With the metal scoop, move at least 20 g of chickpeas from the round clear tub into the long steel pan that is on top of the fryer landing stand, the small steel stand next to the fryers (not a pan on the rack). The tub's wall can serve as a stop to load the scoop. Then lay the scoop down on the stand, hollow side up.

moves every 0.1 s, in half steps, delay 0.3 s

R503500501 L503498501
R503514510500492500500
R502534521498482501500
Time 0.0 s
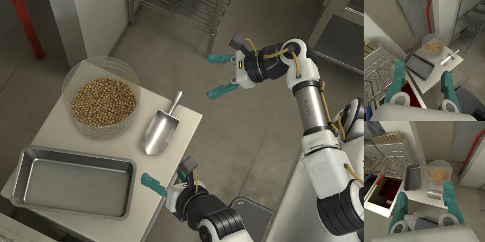C569 R527763379417556503503500600072e586735300 L502760322450558564586543528072e569721223

R499554534497472504500
R498568541497466504500
R497576542497462504500
R497578539496460506500
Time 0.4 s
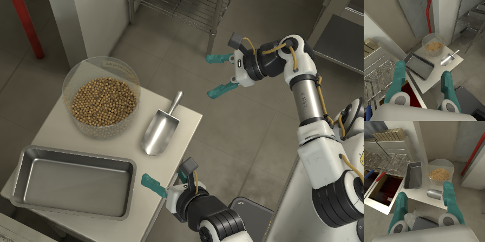C569 R527769382417555493492501600072e580729308 L502759322450558565586543529072e569721222

R497580538496460506500
R497582538498462505500
R496590536497462504500e435550616
R495596534497462504500e449556616
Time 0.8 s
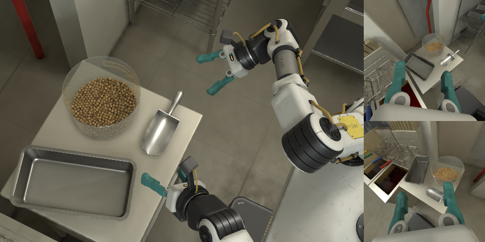C569 R525785389420552470466502594072e566723334 L502760322450558564586543529072e569721222

R490598530497462504500e465558612
R487600527499462503500e477562606
R485604523499462503500e482572594
R483608520499464503500e482594581
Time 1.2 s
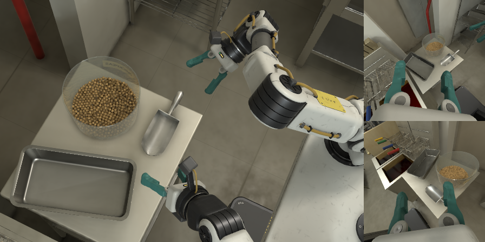C569 R523803396429548449442502582072e555734357 L501760322450558564586543528072e569721222

R481610516499466503500
R479610513499468503500
R478608509499470503500
R477606507499472503500
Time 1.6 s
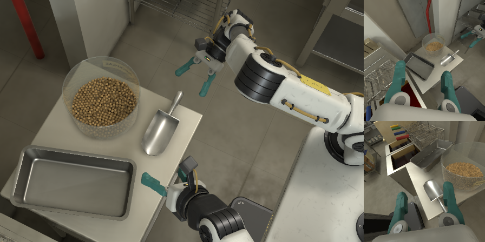C569 R518824400443546431423501564072e552751374 L502760322450558564586543528072e569721222

R479590504501478502500
R485568501500484500500
R491540500500492500500
R497520499
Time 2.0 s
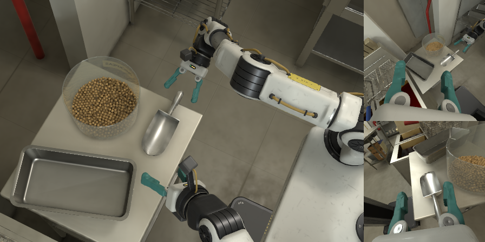C569 R513844402458543421412500547072e555772384 L502760322450558564586543528072e569721222

hold
hold
hold
hold
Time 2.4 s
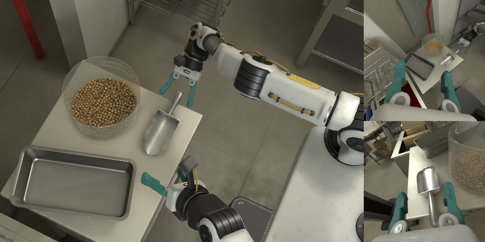C569 R512850402461543419410500544072e557779387 L502760322450558564586543528072e569721222

hold
R504496498
hold
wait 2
R501522497500498500474
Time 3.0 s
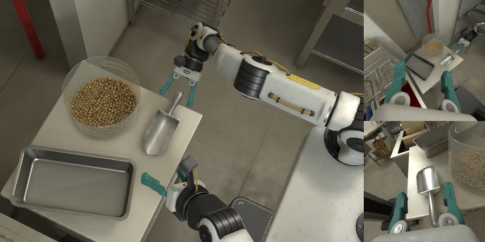C569 R512850402460543419410500544072e557778386 L502760322450558564586543528072e569721222

R498544496
R495558494
R493558490
R495548489
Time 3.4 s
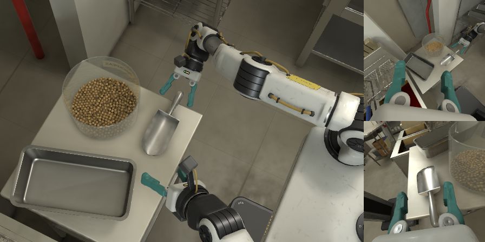C569 R512852401461544419410500543072e559782388 L502760322450558564586543528072e569721222

R497536490
R496526488
R496520488
R498512492
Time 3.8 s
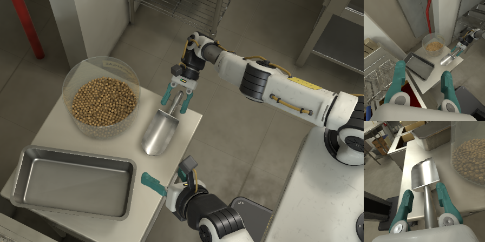C569 R510863400462543418410501543046e564792390 L502760322450558564586543528072e569721222

R500504496
hold
hold
hold
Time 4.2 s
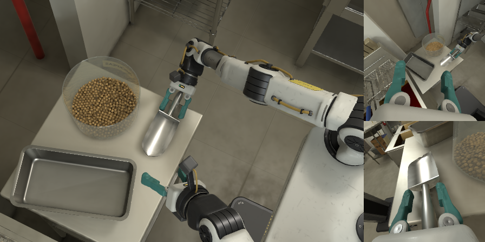C569 R510867398461543419410500543046e565795390 L502760322450558564586543528072e569721222

R502498499500500500460
R502498499500500500460
R502498499500500500460
hold
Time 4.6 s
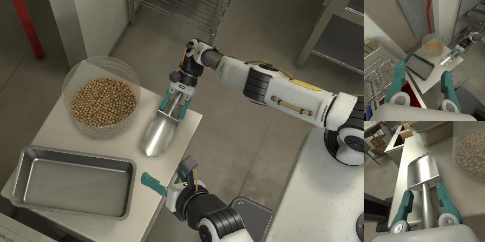C569 R510867398461543419410500543046e565795390 L502760322450558564586543528072e569721222

hold
R502498499501500502470
hold
hold
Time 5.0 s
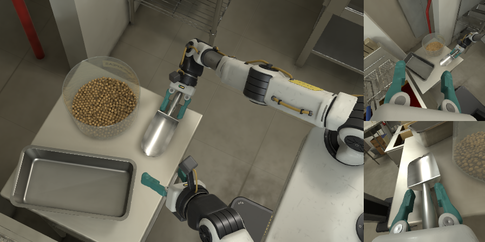C569 R509867398461544419410500543018e565795390 L502760322450558564586543528072e569721222

hold
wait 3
R502474499
R503450501
R500426500502500499500
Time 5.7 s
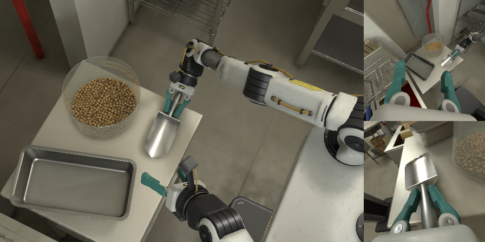C569 R509867398461543419410500543015e565795390 L502760322450558564586543528072e569721222

R498414501501500497500
R492400506503502496500
R487392513502506495500
R481388521505510493500
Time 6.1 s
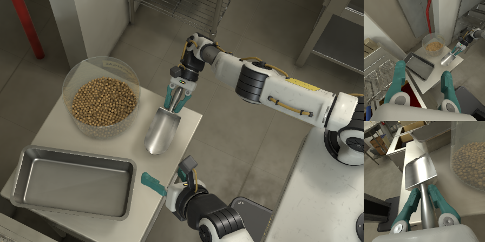C569 R509855398460545420410500544015e557781385 L502760322450558564586543528072e569721222

R474388529507512492500
R464396536510516488500
R454408541512518485500
R443420547516524483500
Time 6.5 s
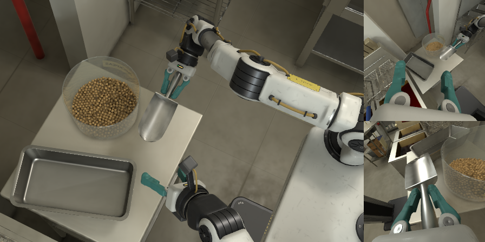C569 R505833402457550424413502550015e553764380 L502760322450558564586543528072e569721222

R437432552518526482500
R432442552520528481500
R431452550518528482500
R442464540515524486500
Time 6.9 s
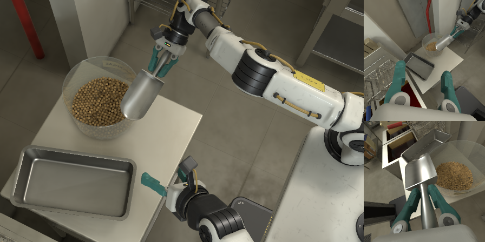C569 R494817412454562437422506562015e553756380 L502760322450558564586543528072e569721222

R458476528511518490500
R477486516506512495500
hold
hold
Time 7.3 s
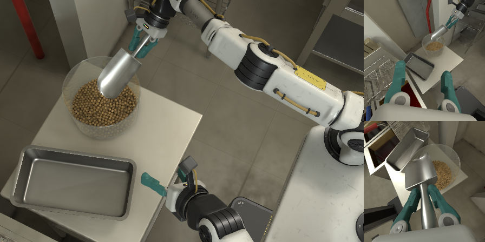C569 R482810420454574451434508574015e555758384 L502760322450558564586543528072e569721222

hold
hold
hold
R499496503513494498500
R495494507527488495500
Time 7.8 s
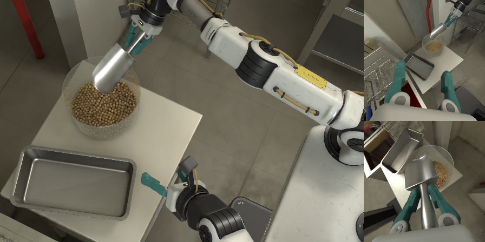C569 R481809421453575453436507576015e556758385 L502760322450558564586543528072e569721222

R491496509535486494500
R490498507537486493500
R491502505538488492500
R493506499538490490500
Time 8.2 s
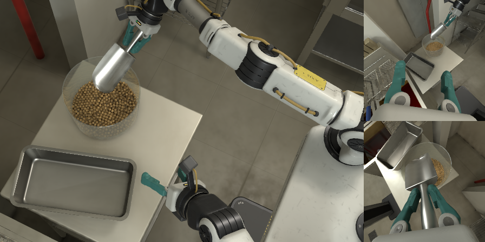C569 R480809422458582462431499572015e555759384 L502760322450558564586543528072e569721222

R496508496537492488500
R498512492538496486500
R498518487537498484500
R496522484538500481500
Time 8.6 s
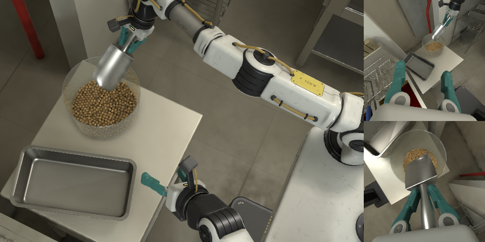C569 R478811423466592481425486565015e552758378 L502760322450558564586543528072e569721222

R496528484538502481500
R496536484536504482500
R498548483535506485500
R498556483533506486500
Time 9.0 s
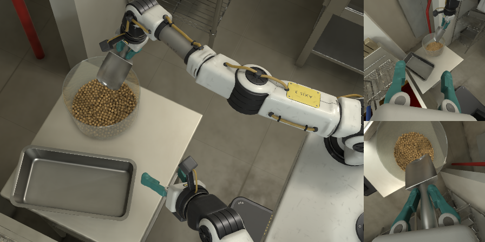C569 R476815420478597505423479560015e549760367 L502760322450558564586543528072e569721222

R502560486529504490500
R505560488520504495500
R504554489
R503544487503502501500
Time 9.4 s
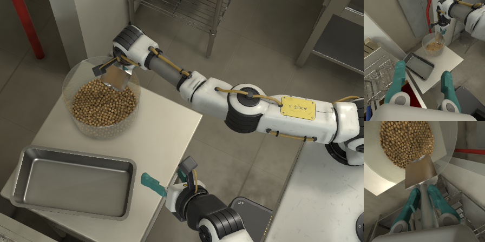C569 R475826417489595528422474557015e548768360 L501760322450558564586543528072e569721222

R495528478500500504500
R489516465497500504500
R485510456496498504500
R482508455493498504500
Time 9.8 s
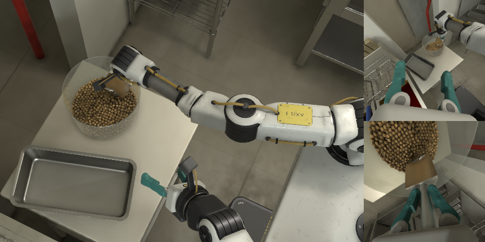C569 R475835414488594532423471557015e548773357 L502760322450558564586543528072e569721222

R483508457489498505500
R485508461486496507500
R484508463484494508500
R485508465481494507500
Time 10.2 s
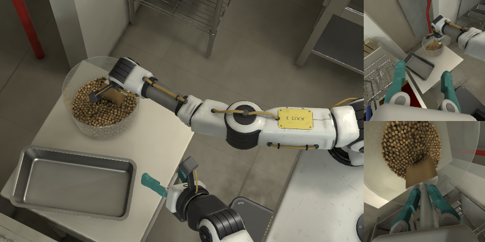C569 R471836406485594530424470557015e548773354 L502760322450558564586543528072e569721223

R486510473479494508500
R490514480476492510500
R495518491470492511500
R501522502466492513500
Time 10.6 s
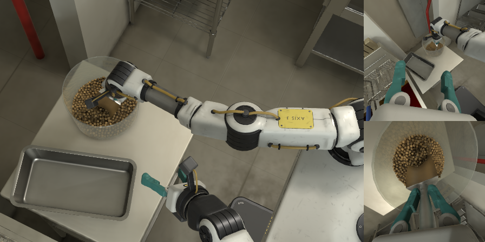C569 R468837400479596520424471558015e547772354 L502760322450558564586543528072e569721222

R505526511464496514500
R509526518462502514500
R513526518461506515500
R516526514461508515500
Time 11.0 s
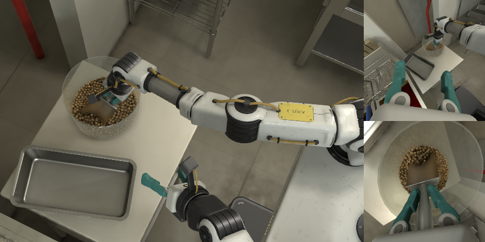C569 R467840400469595499424476560015e548772360 L502760322450558564586543528072e569721222

R516518510462512514500
R514508506463512512500
R511496504467512510500
R509486504472510507500
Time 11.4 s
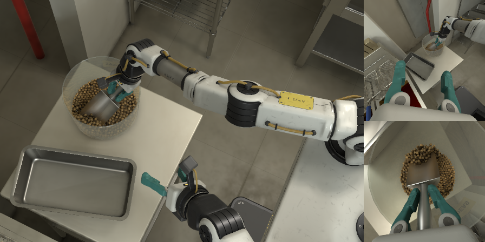C569 R470845403459589478430485569015e549773369 L502760322450558564586543528072e569721222

R508478503473510505500
R510476502471508505500
R512476505471508508500
R513476507471508510500
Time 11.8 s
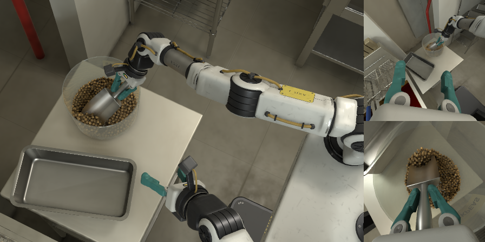C569 R471844404453581464436497577015e551773374 L501760322450558564586543528072e569721222

R513472513474506511500
R515470517478502513500
R516466519480500514500
R517466521480502514500
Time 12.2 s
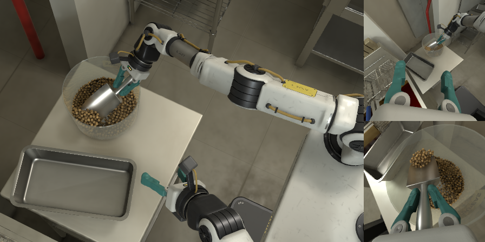C569 R473840406447570452440508580015e553773379 L502760322450558564586543528072e569721222

R520466521478502518500
R520468521475502522500
R521472519475502526500
R519476515476504528500
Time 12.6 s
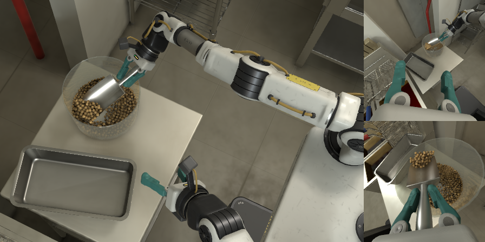C569 R476833410439557444440513579015e555772385 L502760322450558564586543528072e569721222

R514482511480504526500
R511486508484502522500
R508492503491500513500
hold
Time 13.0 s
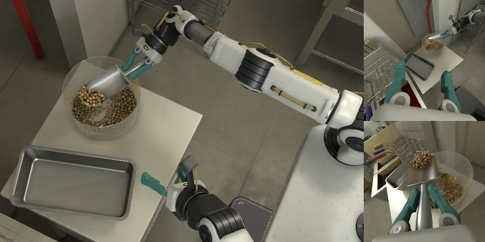C569 R479829413430536438439515578015e559774390 L502760322450558564586543528072e569721222

hold
R502498499498500501500
hold
hold
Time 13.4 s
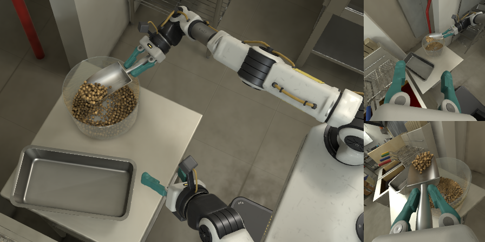C569 R479828414428529437438514577015e560776391 L502760322450558564586543528072e569721222

R504496498
hold
hold
hold
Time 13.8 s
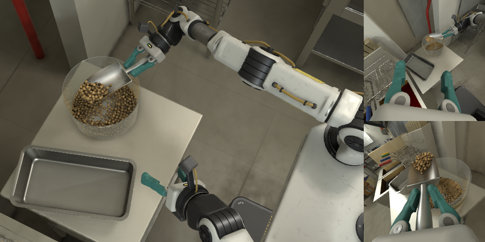C569 R479828414428529437438515577015e560776392 L502760322450558564586543528072e569721222

hold
hold
hold
hold
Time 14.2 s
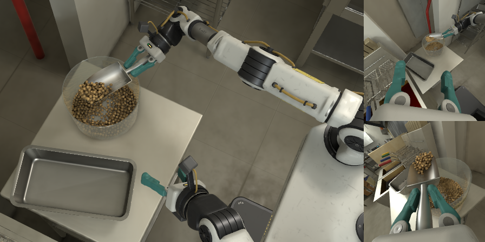C569 R479828414428529437438515577015e560776392 L502760322450558564586543528072e569721222

R504492496496502515500
R505488493493504530500
R505484488492506538500
R503484483492506538500
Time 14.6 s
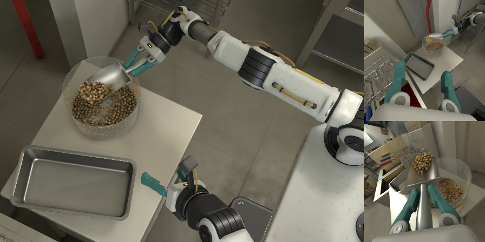C569 R479828414427526437438513577015e560776392 L502760322450558564586543528072e569721222

R500486464494510528500
R498490443497514517500
R493490419501516506500
R489490403502516499500
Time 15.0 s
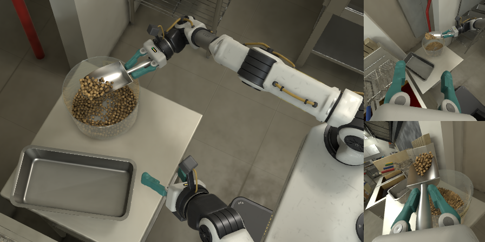C569 R480826410420505440440502580015e559775390 L502760322450558564586543528072e569721222

R487490395503514496500
R486490393504514494500
R486492397502512495500
R486492397502510495500
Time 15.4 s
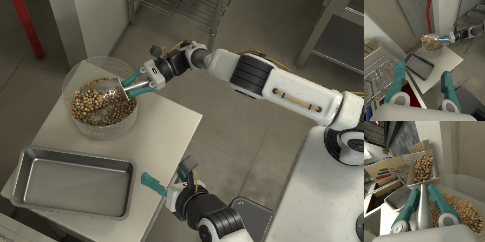C569 R477824393413504451450501587015e552761377 L501760322450558564586543528072e569721222

R487498395498510492500
R487506390495508489500
R490514391491506487500
R492520394489504483500
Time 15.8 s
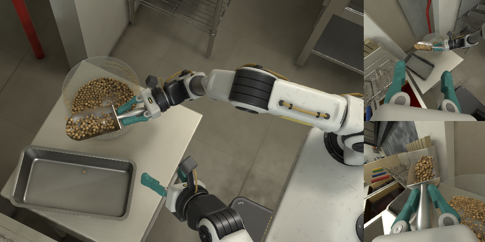C569 R474823372410509458458502591015e550751364 L501760322450558564586543528072e569721222

R495526402487506478500
R497530410484506472500
R499530436484508468500
R499528458483508466500
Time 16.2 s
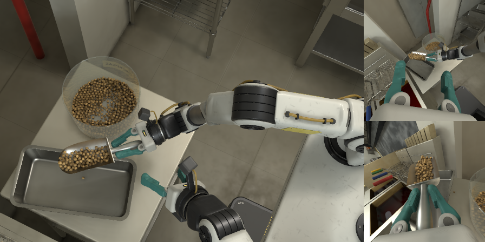C569 R472828351410517461463513592015e550748354 L501760322450558564586543528072e569721222

R499522480481510467500
R497516490480510465500
R494512496480510465500
R492512497481510467500
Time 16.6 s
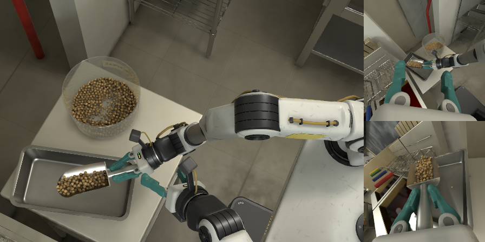C569 R471834340413533463474532591015e550747350 L501760322450558564586543528072e569721222

R490510498483508471500
R492508497486508473500
R496504502492504484500
hold
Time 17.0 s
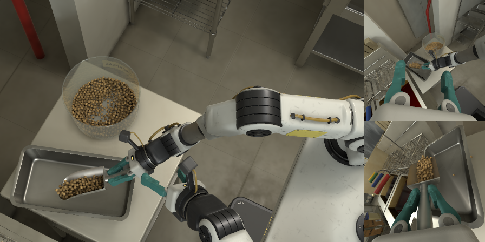C569 R468837339421548463489548587015e550745352 L501760322450558564586543528072e569721222

hold
R503496501
hold
hold
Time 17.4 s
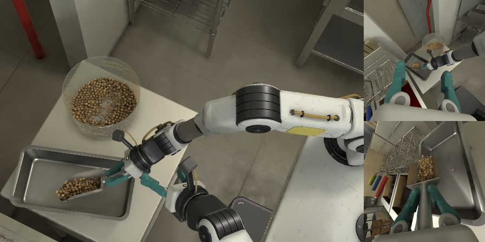C569 R468838339424553463494552585015e550745353 L501760322450558564586543528072e569721222

hold
hold
R503498501474518488500
R503498501448538477500
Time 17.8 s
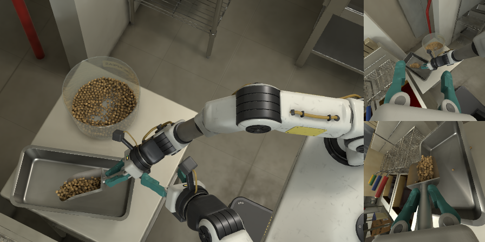C569 R468838339424553463494552585015e550745353 L501760322450558564586543528072e569721222

R504496503429550466500
R504496503420554462500
R503496501416556462500
R503496501416556462500
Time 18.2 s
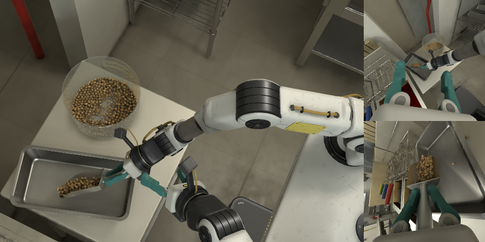C569 R468838339423553464520573565015e551745358 L501760322450558564586543528072e569721222

R503496501421554464500e507516559
R503498501427550465500
R503498501433544469500
R503496501442538473500
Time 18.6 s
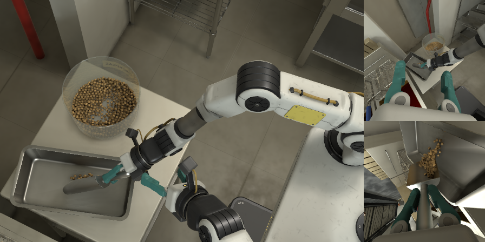C569 R467838339423553464556583503015e552747369 L501760322450558564586543528072e569721222

R503496501456530480500
R503498501470520486500
R504498500484510495500
hold
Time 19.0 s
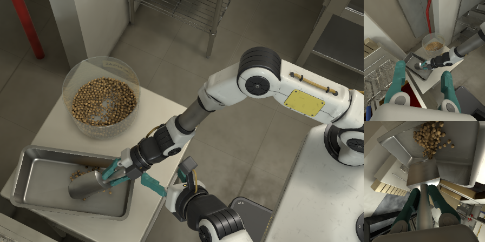C569 R467838340423553464564563456015e554750377 L501760322450558564586543528072e569721222

hold
hold
hold
R503498501505496502500
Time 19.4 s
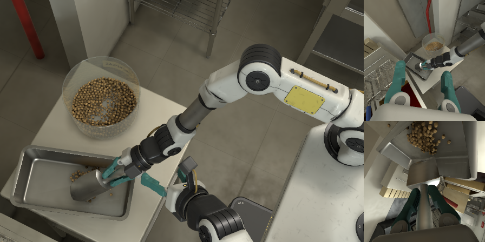C569 R467838340423552463564558449015e554751378 L501760322450558564586543528072e569721222

R503498501526482512500
R503498501553464525500
R503498501572450536500
R502496499583444541500
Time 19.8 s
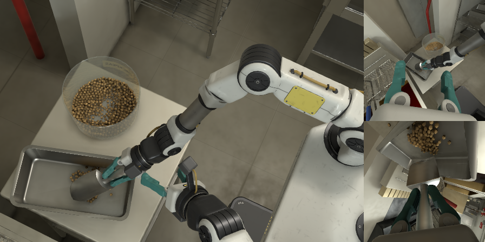C569 R468838340423553463564563456015e554750377 L501760322450558564586543528072e569721222

R502496499589442543500
R503496501589440543500
R503498501586440542500
R503498501583444541500
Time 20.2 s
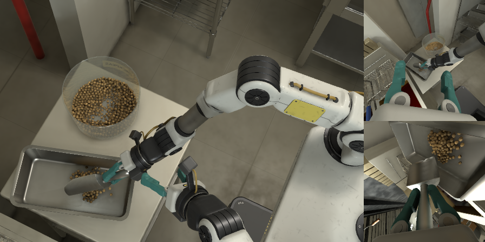C569 R467838339423553463549585520015e551746366 L501760322450558564586543528072e569721222

R503498501572452536500
R503496501560460530500
R508488498542476526500e503494474
R512480496528490524500
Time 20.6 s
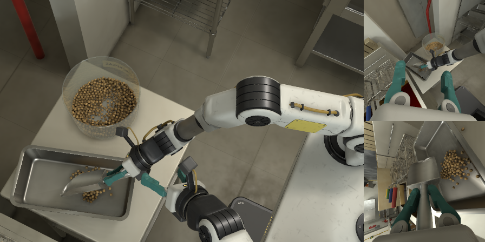C569 R468838339424553463508564576015e551745355 L501760322450558564586543528072e569721222

R516476496522496522500
R516474496522496522500
R516474496521498523500
R514474497521498523500
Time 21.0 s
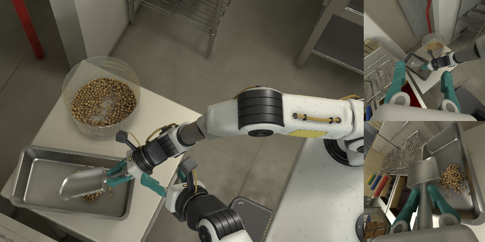C569 R469835339419549467489544589015e552743349 L501760322450558564586543528072e569721222

R513478498519498520500
R510482497515498517500
R508490498
hold
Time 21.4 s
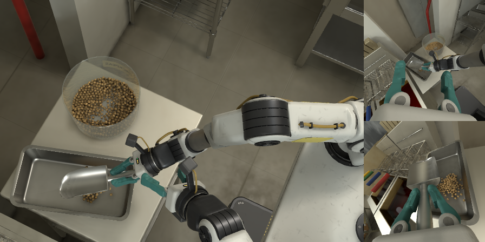C569 R472830338413541472482528594015e553740343 L501760322450558564586543528072e569721222

R503498501
hold
hold
hold
hold
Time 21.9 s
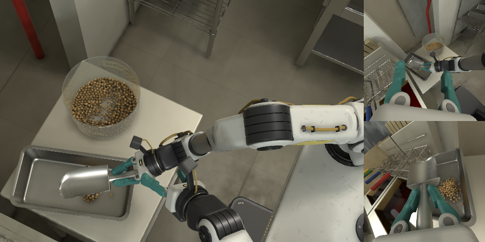C569 R472830338412538473481524595015e553740342 L501760322450558564586543528072e569721222

R504496503
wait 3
R513500525506486504500
R522500547510472506500
R528502564513464507500
R529502566511462508500
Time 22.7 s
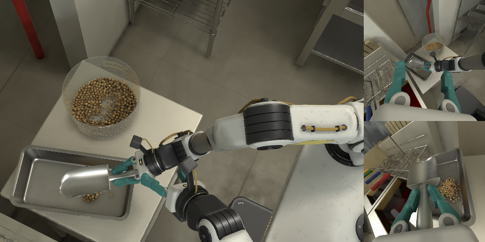C569 R472829338412538472480524595015e553740343 L501760322450558564586543528072e569721222

R527502567513462507500
R526502565513462507500
R527500567513462509500
R527500567512462510500
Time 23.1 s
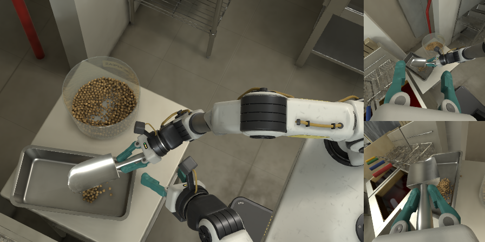C569 R477830350419537455457514589015e551743352 L501760322450558564586543528072e569721222

R529500566513462507500
R530502568513462507500
R535502570513462507500
R540504571511464508500
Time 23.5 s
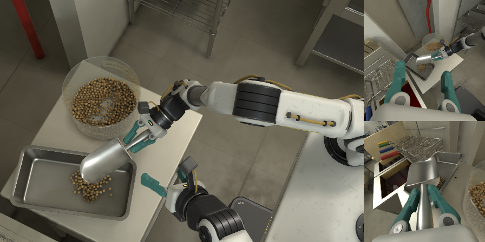C569 R482830363431538438435504576015e550749360 L501760322450558564586543528072e569721222

R551506575511466508500
R562510578511468508500
R570520577510474506500
R572530571506480504500
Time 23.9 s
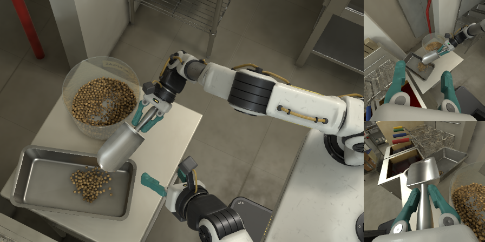C569 R489832377447541426417495556015e550757370 L501760322450558564586543528072e569721222

R569546561504486503500
R562558552504490503500
R540566531
R520568512501498502500
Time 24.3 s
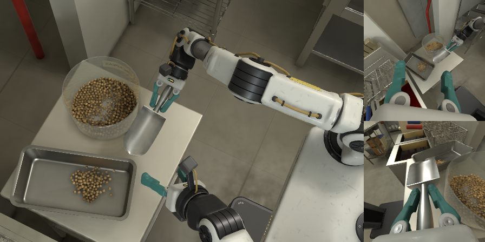C569 R502837392459544420409489541015e553765380 L502760322450558564586543528072e569721222

R504568500
R500564496
R500554496
R501542497
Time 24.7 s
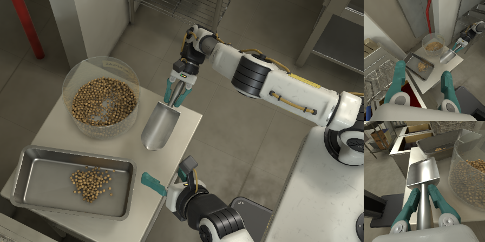C569 R509850398462544419408487537015e557777386 L502760322450558564586543528072e569721222

R500532500
R500528500
R502524499
R502522499
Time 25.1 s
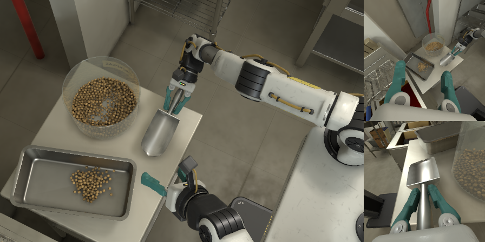C569 R509861397461544419408487537015e560786388 L502760322450558564586543528072e569721222

R502516499502500499500
R502506499
hold
hold
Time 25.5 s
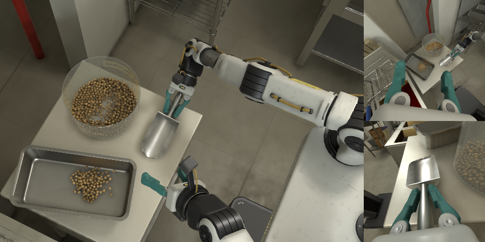C569 R509866397461544419408487537015e564792390 L502760322450558564586543528072e569721222

hold
hold
hold
R501498497
hold
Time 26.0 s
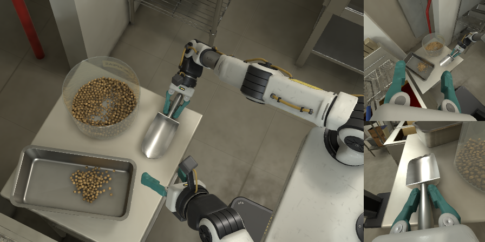C569 R509866397461545419408487537015e564792389 L502760322450558564586543528072e569721222

hold
hold
R502498499500500500535
hold
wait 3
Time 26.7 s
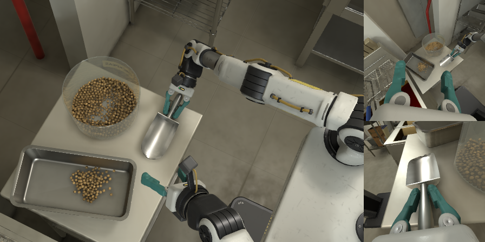C569 R509866397462545419408488537015e563792389 L502760322450558564586543528072e569721222

hold
hold
hold
R505470506
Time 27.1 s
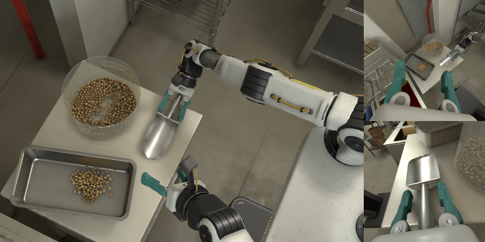C569 R509866397462545419408488537050e563792389 L502760322450558564586543528072e569721222

R510440515
R513418521502502499500
R518410522504504496500
R526406520510512488500
R534408519513518482500
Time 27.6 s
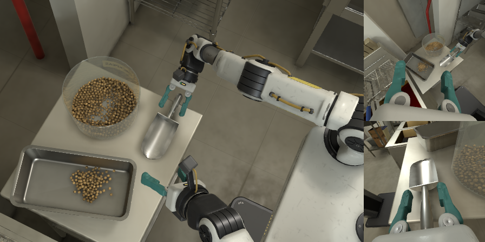C569 R510857399461545420408487538050e559782388 L502760322450558564586543528072e569721222

R538420512518522478500
R538434508520524477500
R534450505519522479500
R527464504514520484500
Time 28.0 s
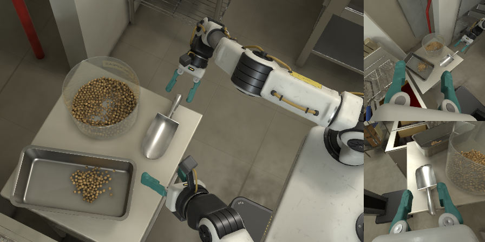C569 R516840403457556429412493547050e553761380 L502760322450558564586543528072e569721222

R518478504508512489500
R510490502504504494500
hold
hold
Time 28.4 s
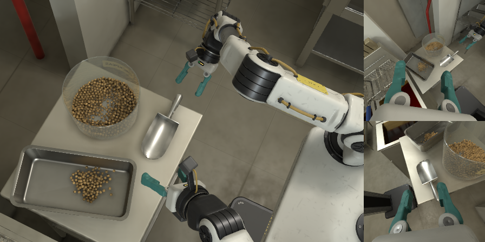C569 R521832404455568442419497559050e552749372 L502760322450558564586543528072e569721222

hold
hold
hold
hold
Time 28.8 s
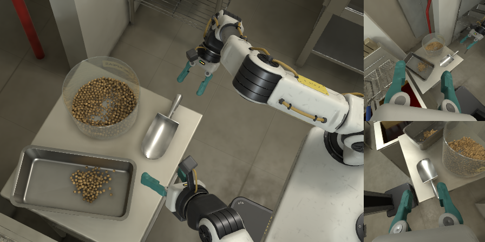C569 R521832404456569442419497559050e552749372 L502760322450558564586543528072e569721222

hold
hold
hold
hold
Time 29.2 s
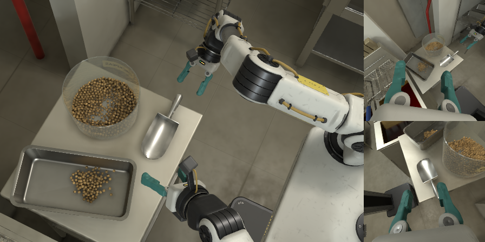C569 R521832404456569442419497558050e552749372 L502760322450558564586543528072e569721222

hold
hold
hold
hold
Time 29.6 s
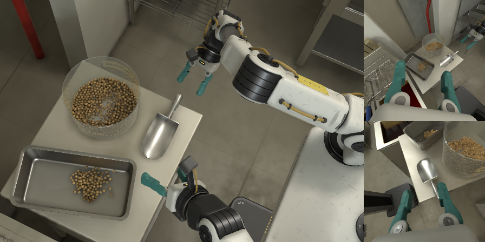C569 R521832404456569442419497558050e552749372 L502760322450558564586543528072e569721222

done
